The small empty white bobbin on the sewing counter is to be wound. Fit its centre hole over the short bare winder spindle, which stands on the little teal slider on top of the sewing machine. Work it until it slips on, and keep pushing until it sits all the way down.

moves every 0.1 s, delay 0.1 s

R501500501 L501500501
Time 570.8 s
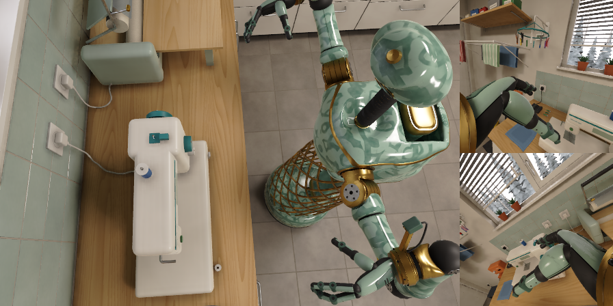C572 R523660372491520402403520513081t513490603i518589604m503590605e570695433 L546661244423554534552523582081t513510603i518411604m503411605e598697233

Lm500501500
Li498500500m500516499
Li496500500m500537488
R502500500 Li496500500m501547468
Li497500500m502536463
Lm501516473
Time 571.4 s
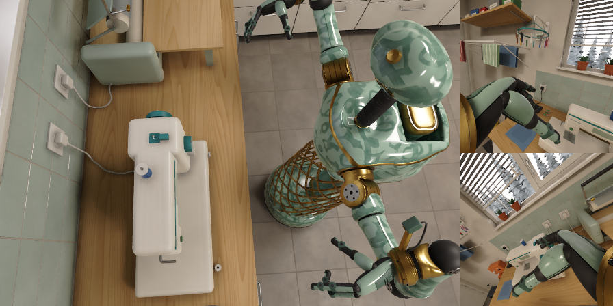C572 R523660372491520402403521513081t513490603i518589604m503590605e570695433 L545661244423554534552523582063t513510603i514411604m504459578e598697233

Lm501504488
Lm500501494
Lt500499500m500500496
L501501501501504503500t500491501i500508501m500500497
L499502503503510508500t500487501i500511501
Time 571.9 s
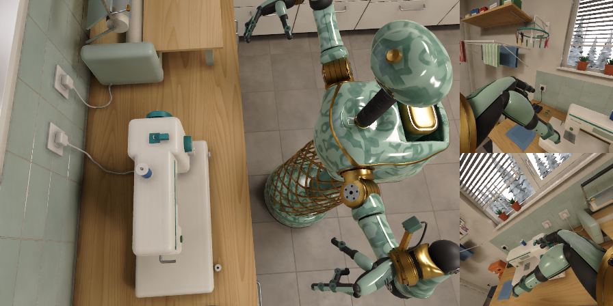C572 R523660372491520402403520513081t513490603i518589604m503590605e570695433 L545661244423552536554523581057t513508604i513413605m505463563e598698233

L497504504505517514500t500485501i500513501
L497506503507523519500t500487500i500513500
L502510497510524525500t500496500i500505500e460554497
L510514490514521531500t501484499i501516499m500500498e453561507
L517520483517515533500t500497500i500503500m500500499
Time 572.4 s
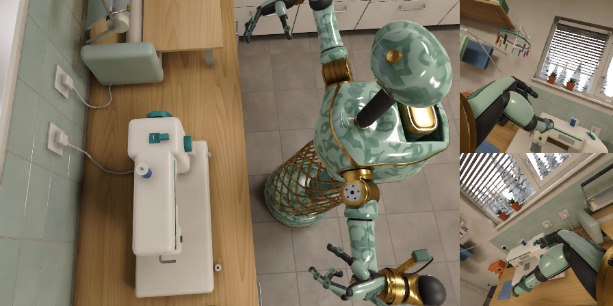C572 R523660372491520402403521513081t513490603i518589604m503590605e569695433 L546665244430511571569538561031t513491605i513431605m505463562e579723231

L520527479518509532500t501485498i501514498m500500499
L518533481519506530500t499503500i499496500m500500501
L513539486519503529500
L506544490520500526500i499493501
L499547492522499524500
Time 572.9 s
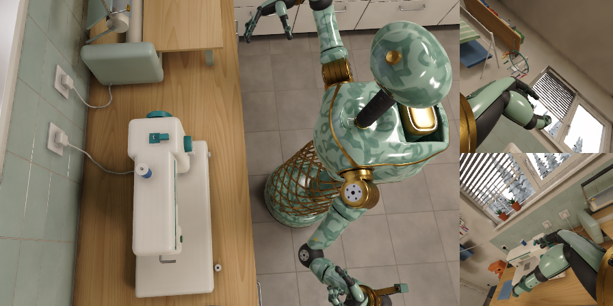C572 R523660372491520402403520513081t513490603i518589604m503590605e570695433 L554682234449448568548549573027t513487604i513433605m505463562e554747254

L493547495525499521500e470515567
L489546498528500518500t500501500
L485543501530502516500
L481539502531504516500e479478562
L480535501533505517500e480465552
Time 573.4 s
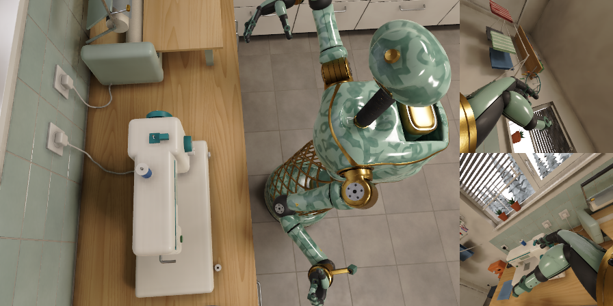C572 R523660373491520402403521513081t513490603i518589604m503590605e570695433 L548705232476406526536517592029t513489604i513432605m505463562e540746290

L480532500534506518500e480452538
L481528499534508520500e482443524
L483526497534508522500e487441512
L484525495534508522500e491440501
L485525495533508522500e496444492
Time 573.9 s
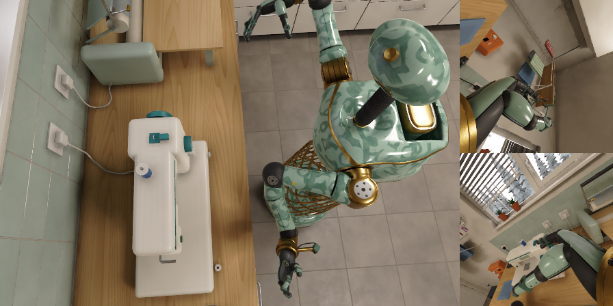C572 R523660373491520402403521513081t513490603i518589604m503590605e570695433 L539720230510406469548477585029t513489604i513432605m505463562e533722302

L485525498533507523500e500445481
L484525500533507524500e504448475
L483523502533507524500e509455480
L482521504533507524500
L482516506532507526500
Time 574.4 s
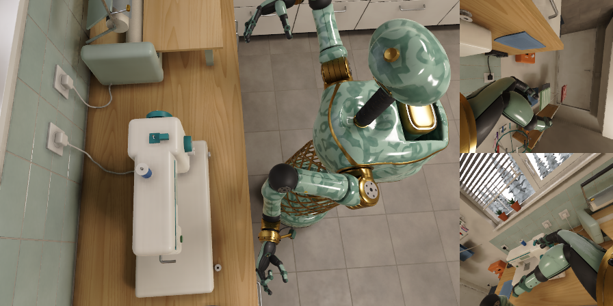C572 R523660373491520402403521513081t513490603i518589604m503590605e570695433 L529736229536461415576460551029t513489604i513432605m505463562e535689292

L482512508532507527500
L483508506532507529500
L487505502532505532500
L491504499531502534500
L493503497530500535500
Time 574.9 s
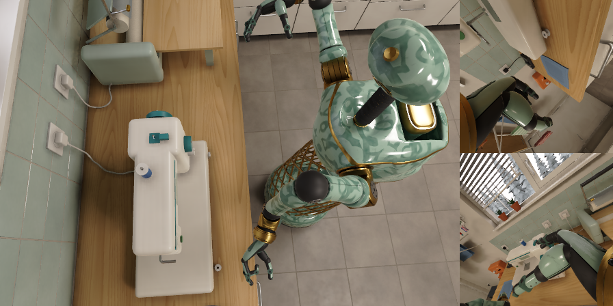C572 R523660373491519402403521513081t513490603i518589604m503590605e570695433 L520742232529530409595485526029t513489604i513432605m505463562e546674283

L494504496529499536500
L494507497529497537500
L494509499528495537500
L493510501528493536500e527523448
L493511503528491535500e525532451
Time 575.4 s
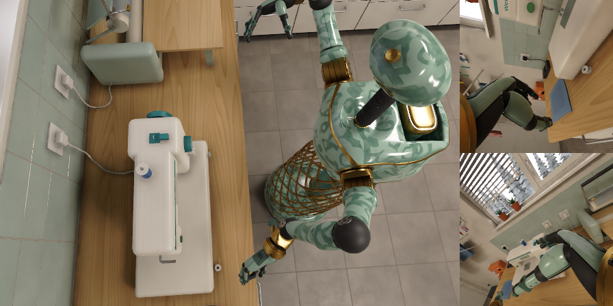C572 R523660373491520402403520513081t513490603i518589604m503590605e570695433 L514748232487584447583538540029t513489604i513432605m505463562e566673252

L493512504529490534500
L493513503529487533500
L493513502529485532500
L493515502529483531500
L494518501529480529500
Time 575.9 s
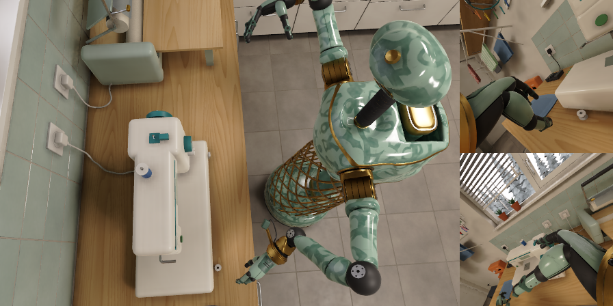C572 R523660372491520402403520513081t513490603i518589604m503590605e570695433 L508755235441580485539543581029t513489604i513432605m505463562e576697233

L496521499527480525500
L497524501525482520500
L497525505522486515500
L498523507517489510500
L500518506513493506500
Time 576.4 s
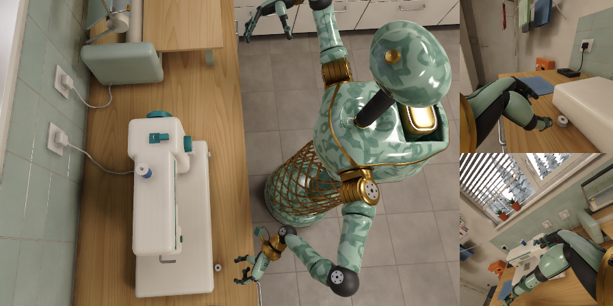C572 R523660372491520402403521513081t513490603i518589604m503590605e570695433 L504767237420559494499510600029t513489604i513432605m505463562e566709234

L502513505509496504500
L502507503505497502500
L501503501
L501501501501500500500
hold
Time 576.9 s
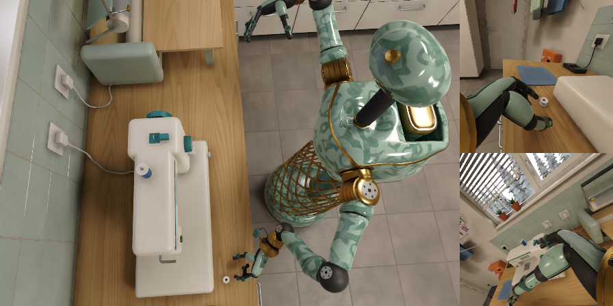C572 R523660372491520402403520513081t513490603i518589604m503590605e570695433 L504771238418557495494500600029t513489604i513432605m505463562e564711235

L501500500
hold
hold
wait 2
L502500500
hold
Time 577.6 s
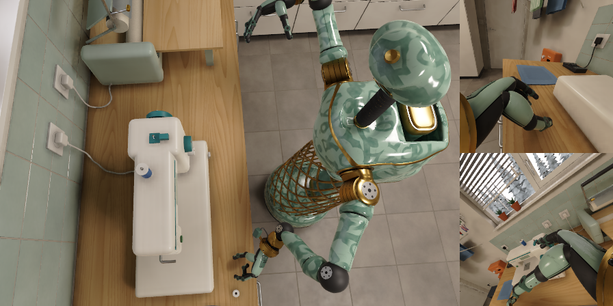C572 R523660372491520402403520513081t513490603i518589604m503590605e570695433 L504771238418557496494500600029t513489604i513432605m505463562e564711235

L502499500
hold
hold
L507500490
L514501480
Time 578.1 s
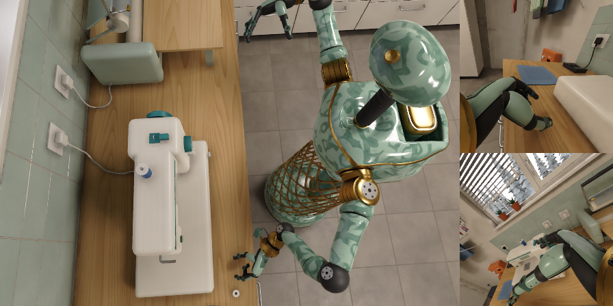C572 R523660373491520402403521513081t513490603i518589604m503590605e570695433 L505771237418557496494500600029t513489604i513432605m505463562e567711234

L521501472500499500500
L524501467
L521501471
L517501477
L513500484
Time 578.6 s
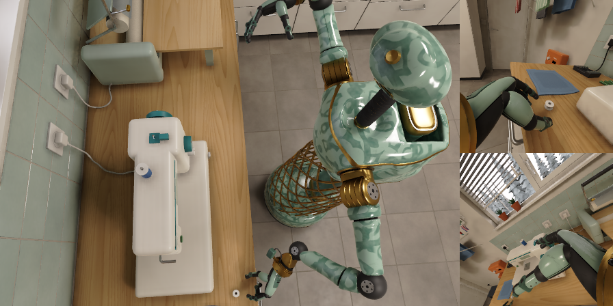C572 R523660372491520402403520513081t513490603i518589604m503590605e570695433 L516772221418557495494500600029t513489604i513432605m505463562e595723231

L509500490
L504500495
hold
hold
hold
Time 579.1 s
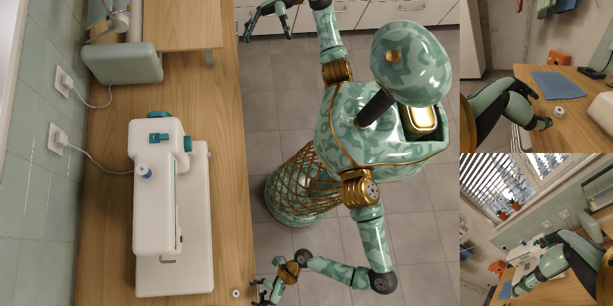C572 R523660372491520402403521513081t513490603i518589604m503590605e570695433 L518772218418557495494500600029t513489604i513432605m505463562e600725232

L493503500t500496500i500504500
L484507500t500495500i500505500
L481508497t500499500i500501500e442464494
L480508496t501490499i501509499m500500499e438464501
L482508498t500498500i500503500m500501500
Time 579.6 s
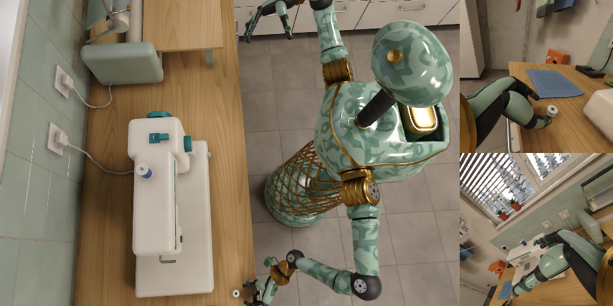C572 R523660372491520402403520513081t513490603i518589604m503590605e570695433 L511775217418557495494500600024t513486604i513436605m505463562e585716230

L487508501t501487498i501514498m500500499
L494505501t499502500i499498500m500500501
L497503501
hold
hold
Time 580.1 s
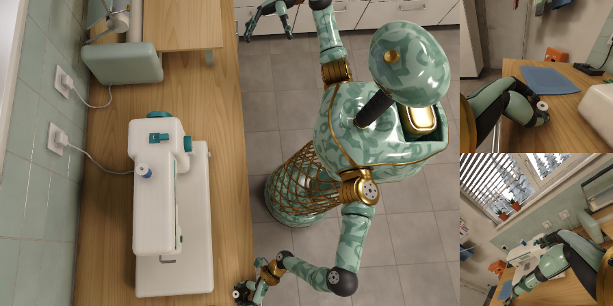C572 R523660372491520402403520513081t513490603i518589604m503590605e570695433 L505778217418557495494500600018t513482604i513439605m505464563e569712233

Lt500503500i500498500
Li500498500
Lt500503501
Lt499502501
Lt499499501i500501501
Lt499495500i500504500
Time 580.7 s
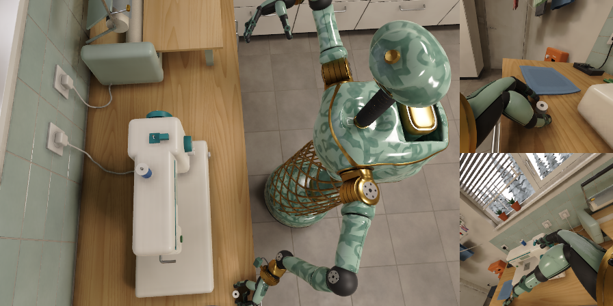C572 R523660372491520402403521513081t513490603i518589604m503590605e570695433 L505778217418557495494500600021t513484605i513438605m505464563e569712233

L499500499t499494500
L499500499t499493500i500506500
Lt499494499i500505500
Lt499494499i500505500
Lt499495500i500506500
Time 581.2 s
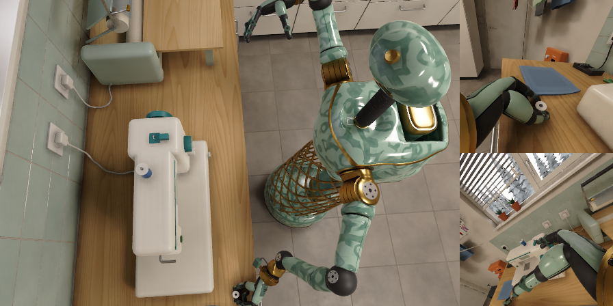C572 R523660372491520402403521513081t513490603i518589604m503590605e570695433 L504778217418557495494500600010t514477605i513444605m505464563e569712233

Lt499496500i500505500
Lt499498499i500504499
Lt500493497i501508497m500500498
Lt501488495i502513495m500500497
Lt500491497i501508497
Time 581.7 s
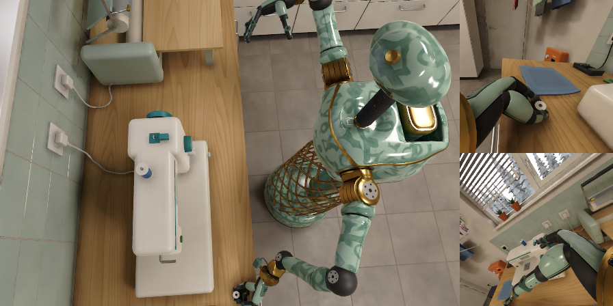C572 R523660372491520402403520513081t513490603i518589604m503590605e570695433 L504778217418557495494500600008t513476604i513447605m505463562e569712233

Lt499495499i500503499m500500497
Lm500500497
Lt500495499
Lm500500497
L502494501
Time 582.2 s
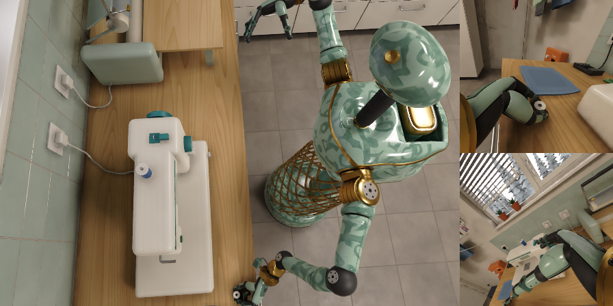C572 R523660372491520402403520513081t513490603i518589604m503590605e570695433 L504778217418557495494500600008t513475604i513447605m505463557e569712233

L504487501
L505478503
R502500501 L506469506500501500500e540510492
L504467511500503500500e553532496
L502467515500505501500t500494499i501506499m500499499e541538502
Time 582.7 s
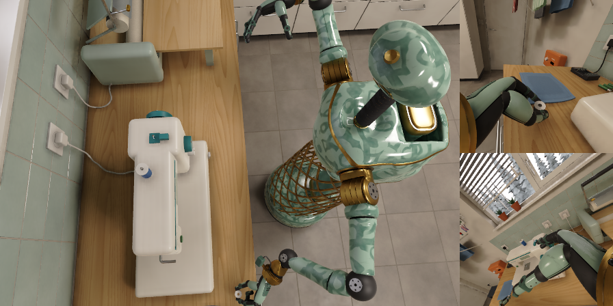C572 R523660372491520402403520513081t513490603i518589604m503590605e570695433 L506766220418557496495499600008t513475604i513447605m505463556e587717230

L500467516499505501500t500493498i501507498m500499498e523525504
L498463520499506500500t500491498i501509498
L495460527500508500500t501490497i502510497
L493461531500509501500t501489497i502511497m500500499
L492462532500510501500t501489496i502512496
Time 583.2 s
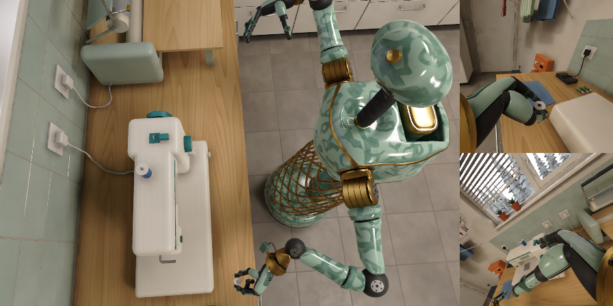C572 R523660372491520402403521513081t513490603i518589604m503590605e570695433 L504745233418557507508500600007t513474604i513447605m505462554e592722230

L490464534500510500500t501488497i502513496
L489465536500510500500
L487467537500511501500
L486469537500511501500
L485470537500511500500
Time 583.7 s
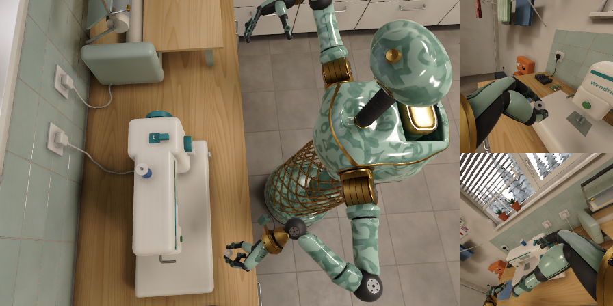C572 R523660372491520402403520513081t513490603i518589604m503590605e570695433 L497727253421557523528500596007t513474604i514448605m505462553e580705231

L484471538500511500500
L483472539500511501500
L482473539501511501500
L481475539501511500500
L480476539500511500500
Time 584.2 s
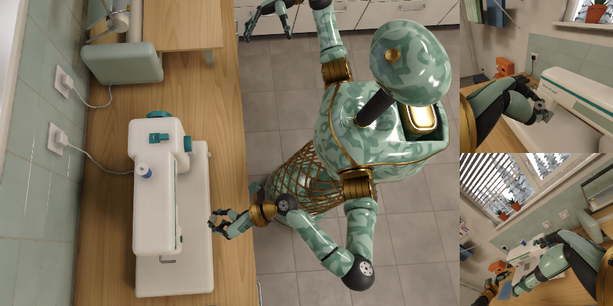C572 R523660373491520402403520513081t513490603i518589604m503590605e570695433 L486711276428557538547500589007t513474604i514448605m505462553e568686240

L479477539500511501500e478484523
L478478538500511501500t502487496i501512496
L476480538500510501500
L475481537500510501500
L475485534501509501500
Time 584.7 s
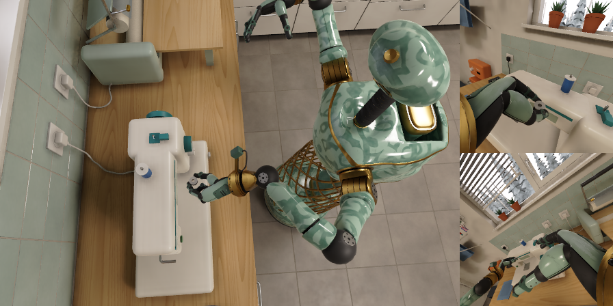C572 R523660373491520402403521513081t513490603i518589604m503590605e570695433 L473700298437557552563500578007t514474604i513448605m505462553e556677255

L476488529501507501500
L478490523500505501500
L480493518500504501500
L484497512500503501500
L488499508
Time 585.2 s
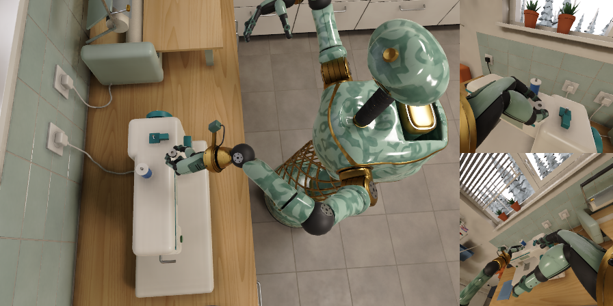C572 R523660373491520402403521513081t513490603i518589604m503590605e570695433 L461695312442557558571500571007t514474604i513448605m505462553e547678268

L491499505t501492498i501508498
L495500502t501495499i500504499
L498500500
L500500499m500500501
hold
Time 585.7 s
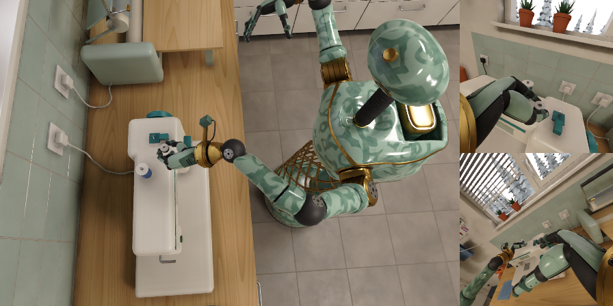C572 R523660373491520402403520513081t513490603i518589604m503590605e570695433 L458695314442557558571500571008t514475604i513447605m505462553e545679271

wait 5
L503500498
hold
hold
hold
L496502505
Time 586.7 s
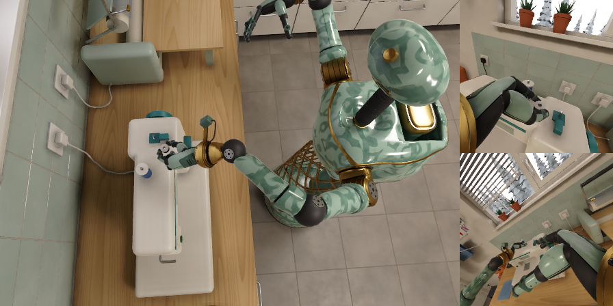C572 R523660373491520402403521513081t513490603i518589604m503590605e570695433 L458695314442557558571500571008t514475604i513446605m505462554e545679271

L490503512
L486504516t499495498i501506498m500500501
L486505517
L489506515t499494498i501507498
L492505511t500495499i501506499
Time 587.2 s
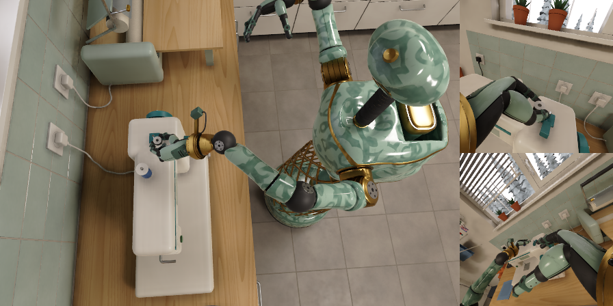C572 R523660373491520402403521513081t513490603i518589604m503590605e570695433 L451698322442557558571500571008t513475604i513447605m505462554e539683283

L495503506
L498502503
L501502501
L502502499
L502501499
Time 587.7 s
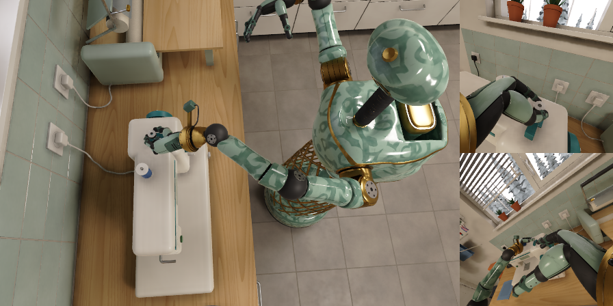C572 R523660373491520402403520513081t513490603i518589604m503590605e570695433 L448699325442557558571500571008t513475604i513447605m505462555e537685287

hold
hold
hold
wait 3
L504500498
hold
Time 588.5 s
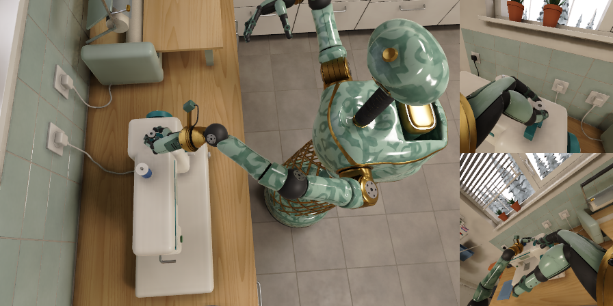C572 R523660373491520402403521513081t513490603i518589604m503590605e570695433 L448699325442557558571500571008t513475604i513447605m505462555e537685287

hold
Lt502494499
hold
L502502498
L502503498
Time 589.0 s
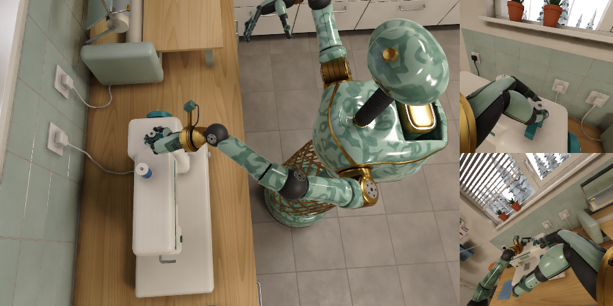C572 R523660373491520402403521513081t513490603i518589604m503590605e570695433 L448699325442557558571500571008t514475604i513447606m505462555e537685287

L502504498
L503505498
L503505498
L503504498
L503504499t499494498
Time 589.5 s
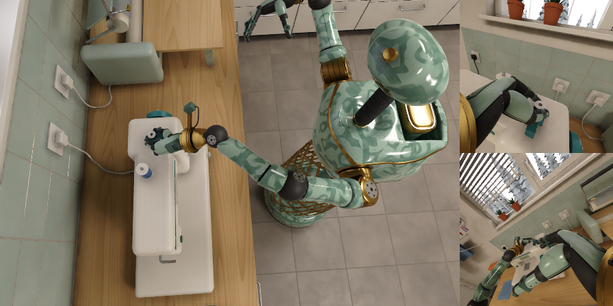C572 R523660373491520402403520513081t513490603i518589604m503590605e570695433 L448701325442557558571500571008t515475604i513447606m505462555e537686286

L502503499t498493498i501508498m500500499
Lt498491497i501509497
Lt498490497i501510496
Lt498489497i501512496m500500499
Lt498486496i502514495
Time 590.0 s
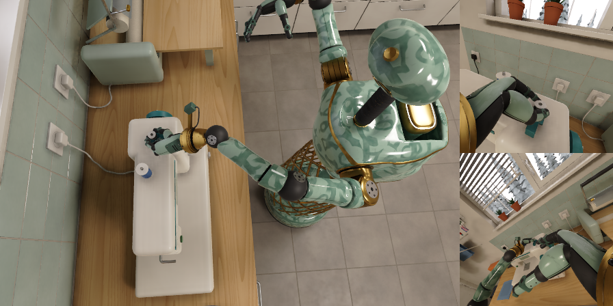C572 R523660373491520402403521513081t513490603i518589604m503590605e570695433 L448701325442557558571500571007t516474604i513447605m505462554e537686286

L502503498t498485495i502515495
L502504498
L502506497
L502507497
L502508497
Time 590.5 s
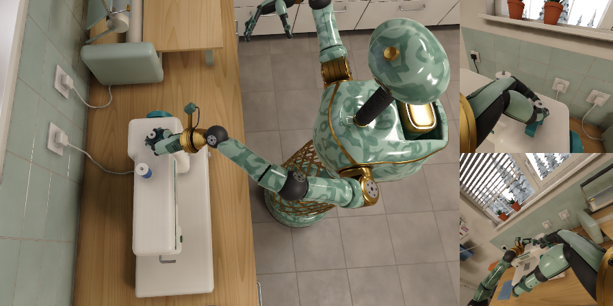C572 R523660373491520402403520513081t513490603i518589604m503590605e570695433 L448702325441556558571501571006t516474604i513448605m505462553e537686285

L501509497
L501508497
L502507497t496486495
L501506497500500499500
hold
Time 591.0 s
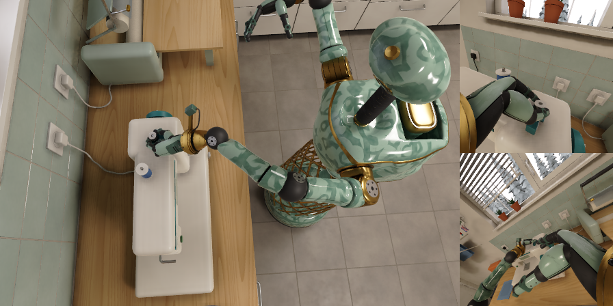C572 R523660373491520402403520513081t513490603i518589604m503590605e569695433 L448704325441556558571500571006t517474604i513448605m505462553e537687285

L502504497
Lt495485495
hold
L502502497t497493498i501507498
L502500497t501500500i500501500
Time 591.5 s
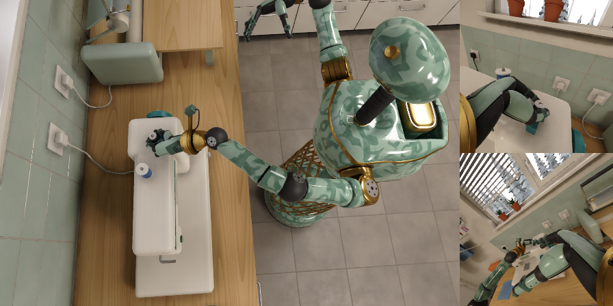C572 R523660373491520402403521513081t513490603i518589604m503590605e569695433 L448704325442557558571500571007t516475604i513448605m505463553e537687285

L502499497t501501500i500498500
Lt500502500i500497500
Lt500502500i500496500
L503499499t500502499i500496500
L503496500499500502500
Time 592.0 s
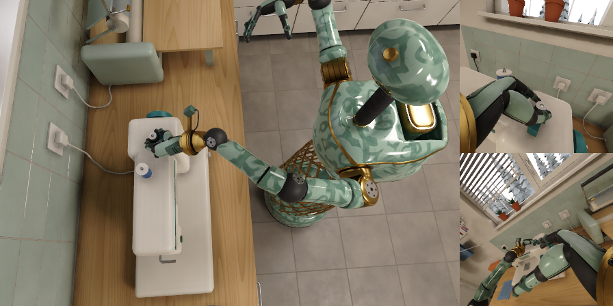C572 R523660373491520402403521513081t513490603i518589604m503590605e570695433 L447703324442557558571500571014t517480604i513444605m505463553e537686285

L504494500497500504500t499501499
L505493500495500505500t499500500i500499500m500500501
L504494499493500507500t498500500i500498500m500501505
L504496499494501506500t497500501m500500505
Lt497501501m500500505
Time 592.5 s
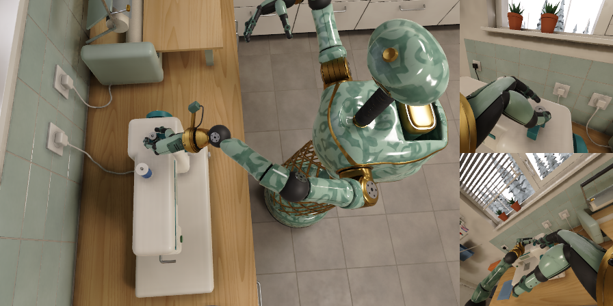C572 R523660373491520402403520513081t513490603i518589604m503590605e570695433 L448700325437556553570512570015t516480604i513442605m505463556e538684285

R501500498 L502500499i500499500m500500505
hold
Lm500500502
Lm500500501
Lt500495500i500503501m500500501
Lt499494500i500510501
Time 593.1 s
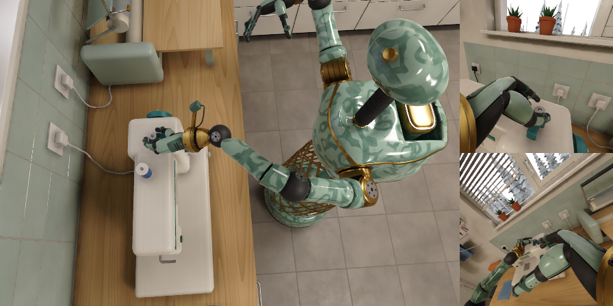C572 R523660373491520402403521513081t513490603i518589604m503590605e570695433 L448700325437556553571514569017t513481605i513441605m505463562e538684285

Lt499494500i500510500
Lt499495500
Lt500495500
Lt500497499i500504499
Lt501494498i501507498m500500498
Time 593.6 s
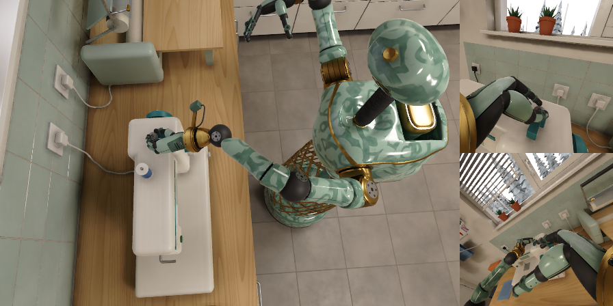C572 R523660373491520402403520513081t513490603i518589604m503590605e570695433 L448700325437556553571514569005t513474605i513451605m505463562e538684285

L501501497t501492497i502508497m500500497
Lt501495498i501504498
L501503497t500495498i500502499m500500497
L501504498t499495499i500502500m500500497
L501505498i500503500
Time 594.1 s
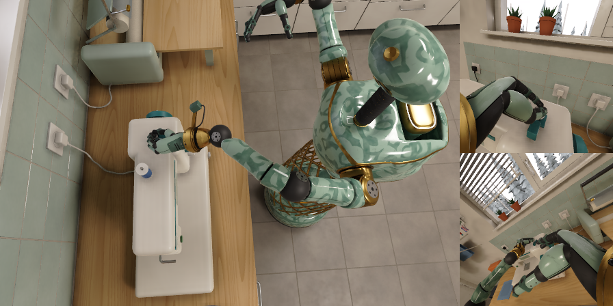C572 R523660373491520402403520513081t513490603i518589604m503590605e570695433 L448700325437556553571514569000t515470603i515458603m506463559e538684285

L500507498t498494498i500504499m500500497
L500508497t497502501i499492502m500500502
L499509497t495502501m500500506
L499510497t494503502
L498512497t493504502i498490503
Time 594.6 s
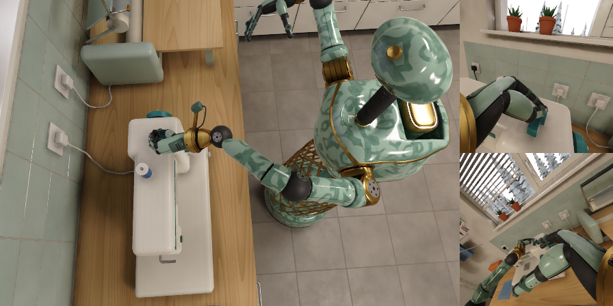C572 R524660373491519402403520513081t513490603i518589604m503590605e569695433 L449701325436555554571514569000t517468603i515458603m506464560e538685285

L497514496i498489503
L496515496t491506501i497489503
L496515496t491507501i497488503
Lt490508501i496487503
R495501497 L495515496i496486503
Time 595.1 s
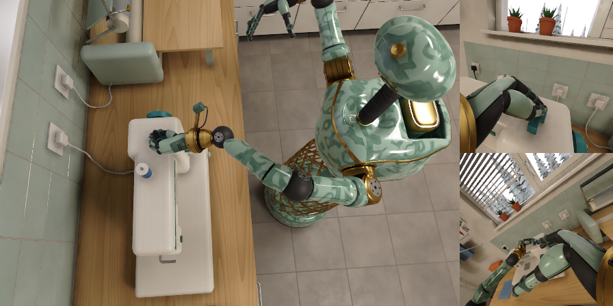C572 R524660373491519402403520513081t513490603i518589604m503590605e569694433 L449702325436554554571515569000t516467604i515456604m506463562e537685284

Lt490509501i496485504
Lt489512501i495483504
L495512496t489513501i495481503
L494508496i495481502
L494503495i494481502
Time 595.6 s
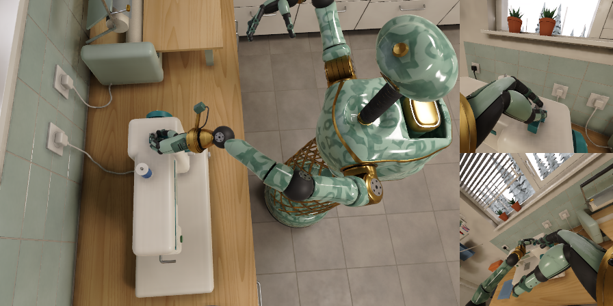C572 R524660373491520402403520513081t513490603i518589604m503590605e569694432 L449701325436555554571515569004t509475605i514454604m506463562e537686285

L496500495t496504500i494480503
L497498497t498501499i495481502
L501496499t498497499i501506499
R505499501 Lt499494499i502513498
Lt501491499i502513498
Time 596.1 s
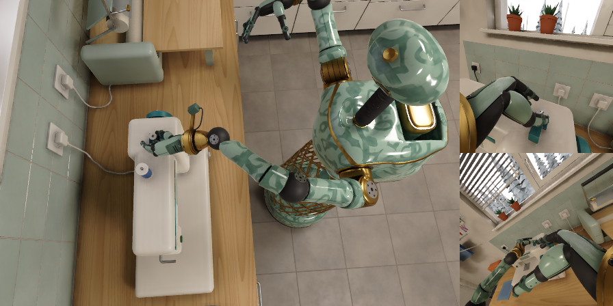C572 R522660372491520402403521513081t513490603i518589604m503590605e569695433 L447701324437556553571513569019t508482605i512439607m506463562e538684285

Lt502490499i501507499
L503499499t503491499
L502500498t504498499i500495500
Lt504501499
L501500498t503504499
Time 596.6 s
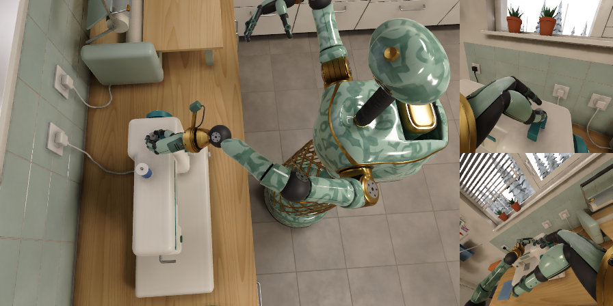C572 R523660373491520402403520513081t513490603i518589604m503590605e570695433 L448700324437556553571514569006t511474604i513446605m506463562e538684285

L502498499t502504500
hold
Lt500502501
hold
hold
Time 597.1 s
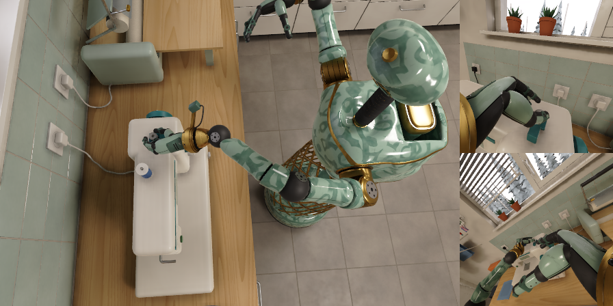C572 R523660373491520402403520513081t513490603i518589604m503590605e570695433 L448699325437556553571514569013t513478604i513443605m506463562e538684285

hold
hold
hold
L503500499t500494500i500505500
hold
Li500505500
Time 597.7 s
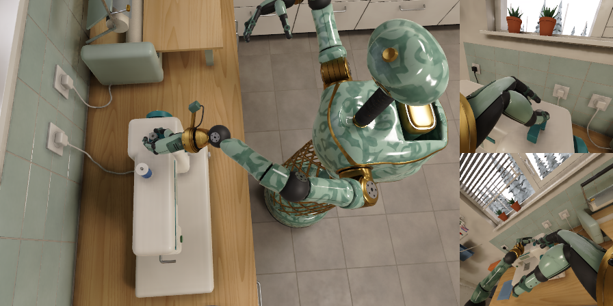C572 R523660373491520402403521513081t513490603i518589604m503590605e570695433 L448699324437556553571514569009t513476605i513445606m506463562e538684285

Lt500496499i500504499
Lt500493498i501507498m500500498
Lt500498499i500502499m499500500
Lt500496499i501504499m500500499
L503501498t500494498i501506498m500500497
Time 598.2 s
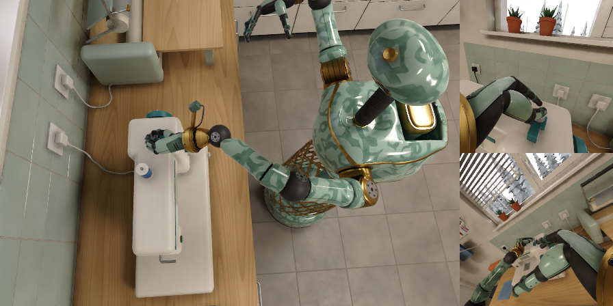C572 R523660373491520402403521513081t513490603i518589604m503590605e570695433 L448699325437556553571514569000t513469603i514452604m505463562e538684285

L503502498t500493498i501507498m500500497
L502503499m500500497
L502505499t500506502i499493502m500501503
L502505498i499493502m500501503
L501506498
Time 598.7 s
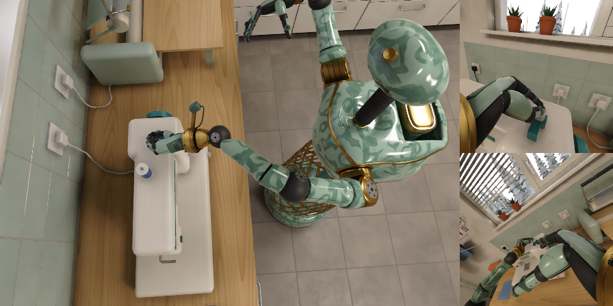C572 R523660373491520402403520513081t513490603i518589604m503590605e570695433 L448701324437556553571514569000t514466603i514453604m505464560e538684285

L500507498t498507502m500499501
L500509499t496507502
L499510499t494508502
L498511499t492508502
L497512499t491509502
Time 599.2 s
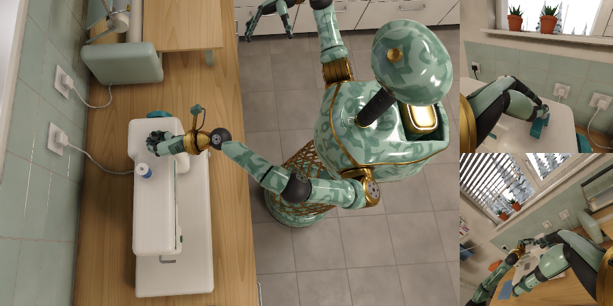C572 R524660373491520402403520513081t513490603i518589604m503590605e569695433 L448702324436555554571514570000t520468603i513449605m505463562e537685285

L497512500t490510502
L496511500t486510502
Lt484511502
Lt484506501
Lt489497499i501504499m500500499
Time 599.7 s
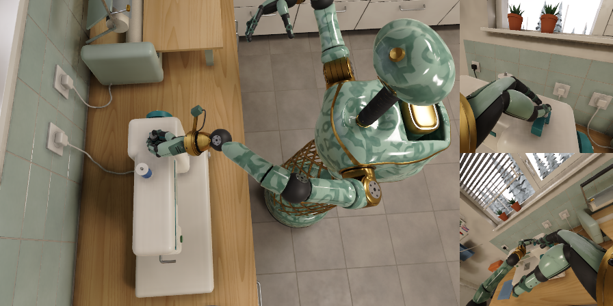C572 R524660373491520402403520513081t513490603i518589604m503590605e569695433 L448704324436555554571514569004t522473604i513449605m505463562e537686285

L498505499t491491497i501508497m500500497
L499501499t492489497i501510497
L500497500m500500497
R500500498 L501493500t494490497m500500497
L502492500
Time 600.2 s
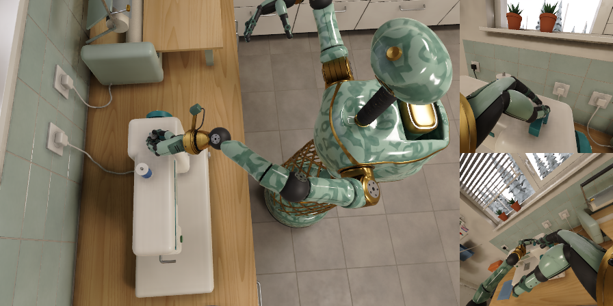C572 R522660373491520402403521513081t513490603i518589604m503590605e569695433 L447703325437556554571513569001t518471604i513452605m505463559e537685286

L504493500t497493498i501503499m500500497
Lt498499500i500498501
L506497498t498506502i499493502m500501506
hold
hold
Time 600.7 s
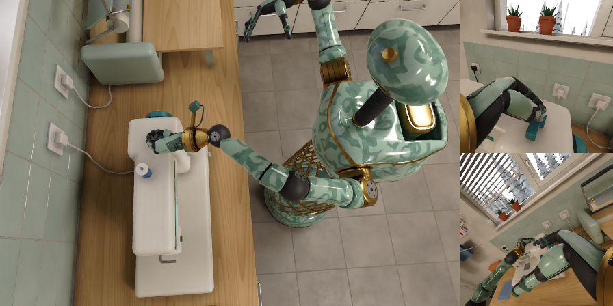C572 R523660373491520402403520513081t513490603i518589604m503590605e570695433 L448700325437556553571514570000t514468604i514453605m506464559e538684286

hold
L501501499
hold
hold
Lt500499500i500501500
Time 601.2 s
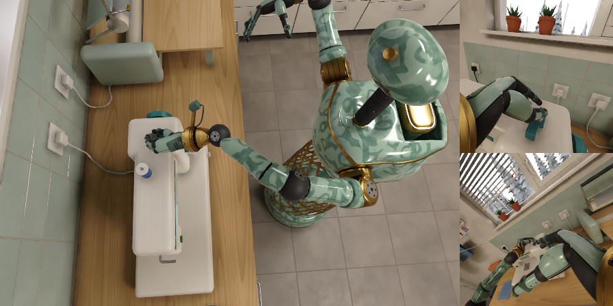C572 R523660373491520402403521513081t513490603i518589604m503590605e570695433 L447700325437556553571514569002t513472605i513450605m505464563e538684286

Lt500495499i500503499m500500499
Lt500499500i500501500m500499500
L502501498
R501500499 L502502497
L503503496
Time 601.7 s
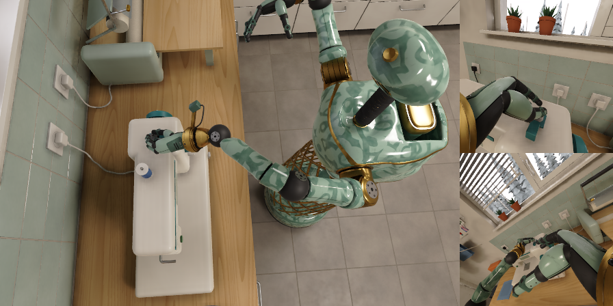C572 R523660373491520402403521513081t513490603i518589604m503590605e570695433 L447700325437556553571514569000t513470605i513451605m505463563e538684286

L503504497
L502505498
L501507498
L500508498t497501500
L498509498
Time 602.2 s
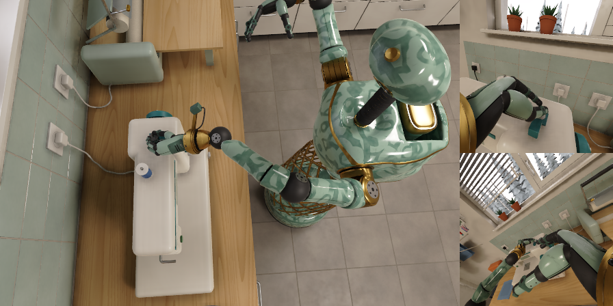C572 R524660373491520402403520513081t513490603i518589604m503590605e570695433 L448702324436556553571514569000t517469604i513451605m505463563e538685285

L497510498t493502500
L497511498
L496511499t491503500
L496510499
Lt487505501
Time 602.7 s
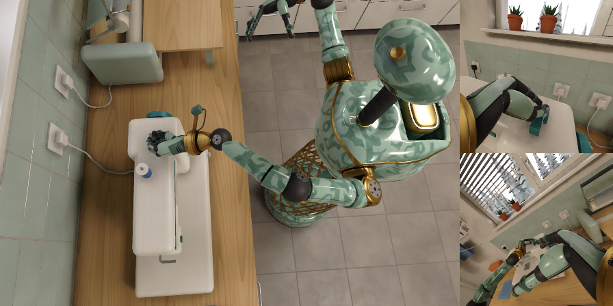C572 R524660373491520402403520513081t513490603i518589604m503590605e569695433 L448703324436555554571514569000t520469604i513450605m505463563e537686285

Lt491499500i500504499m500500499
Lt494496499i501507498m500500498
L498505500t497498499i500503499m500500499
L500498500t500501500i500499500m500500501
L501492500t500503500i500497500
L502487500t500503500i500496500
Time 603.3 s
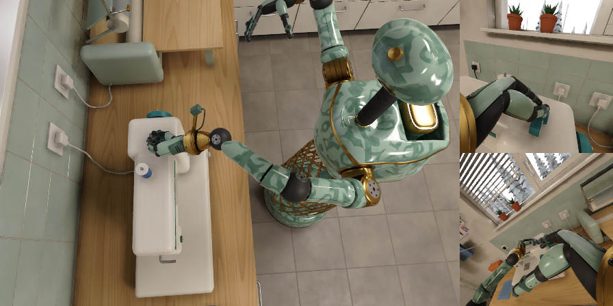C572 R522660373491520402403521513081t513490603i518589604m503590605e569695433 L447702324437556553571513570001t520470604i513450605m506463562e538685285

L510485500t498507500i499492500
L519484500t496516501i500485500
L527486500t494524501i499479500
L532489500t495528501i500475500
L530493500t496525499i500479499
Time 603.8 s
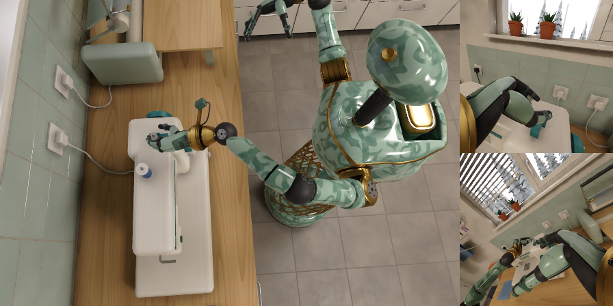C572 R523660373491520402403520513081t513490603i518589604m503590605e570695433 L455695325437556553571514570030t516489605i513431606m506463563e544677281

L524496500t498517498i501485498
L517498500i500492498
L511499500t499503499
L507499500
hold
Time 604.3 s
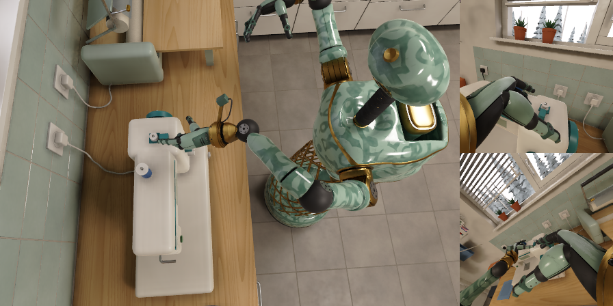C572 R523660373491520402403521513081t513490603i518589604m503590605e570695433 L465693326437556553571514569061t513510603i513411604m506463563e548673278

L503499498
hold
hold
hold
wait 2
L501500499
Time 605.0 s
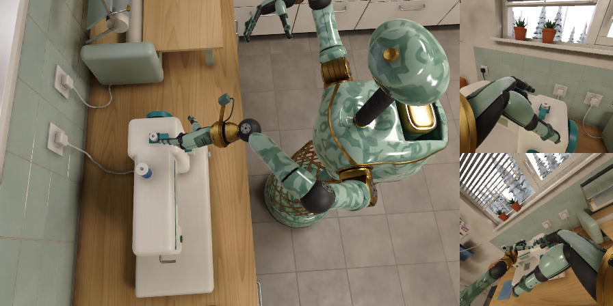C572 R523660373491520402403521513081t513490603i518589604m503590605e570695433 L465693326437556553571514569061t513510603i513411604m506463563e548673277

L500500500
hold
hold
hold
hold
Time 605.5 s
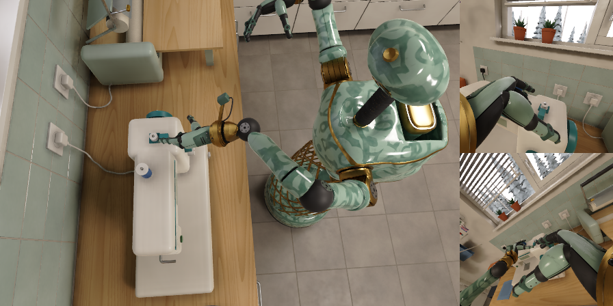C572 R523660373491520402403521513081t513490603i518589604m503590605e570695433 L465693326437556553571514569061t513510603i513411604m506463563e548673278

L502500498
hold
hold
hold
hold
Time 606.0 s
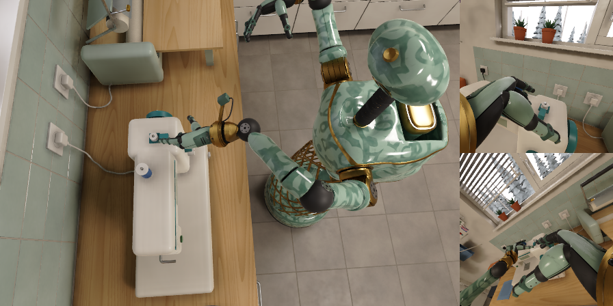C572 R523660373491520402403521513081t513490603i518589604m503590605e570695433 L465692326437556553571514569061t513510603i513411604m506463563e548673278

done
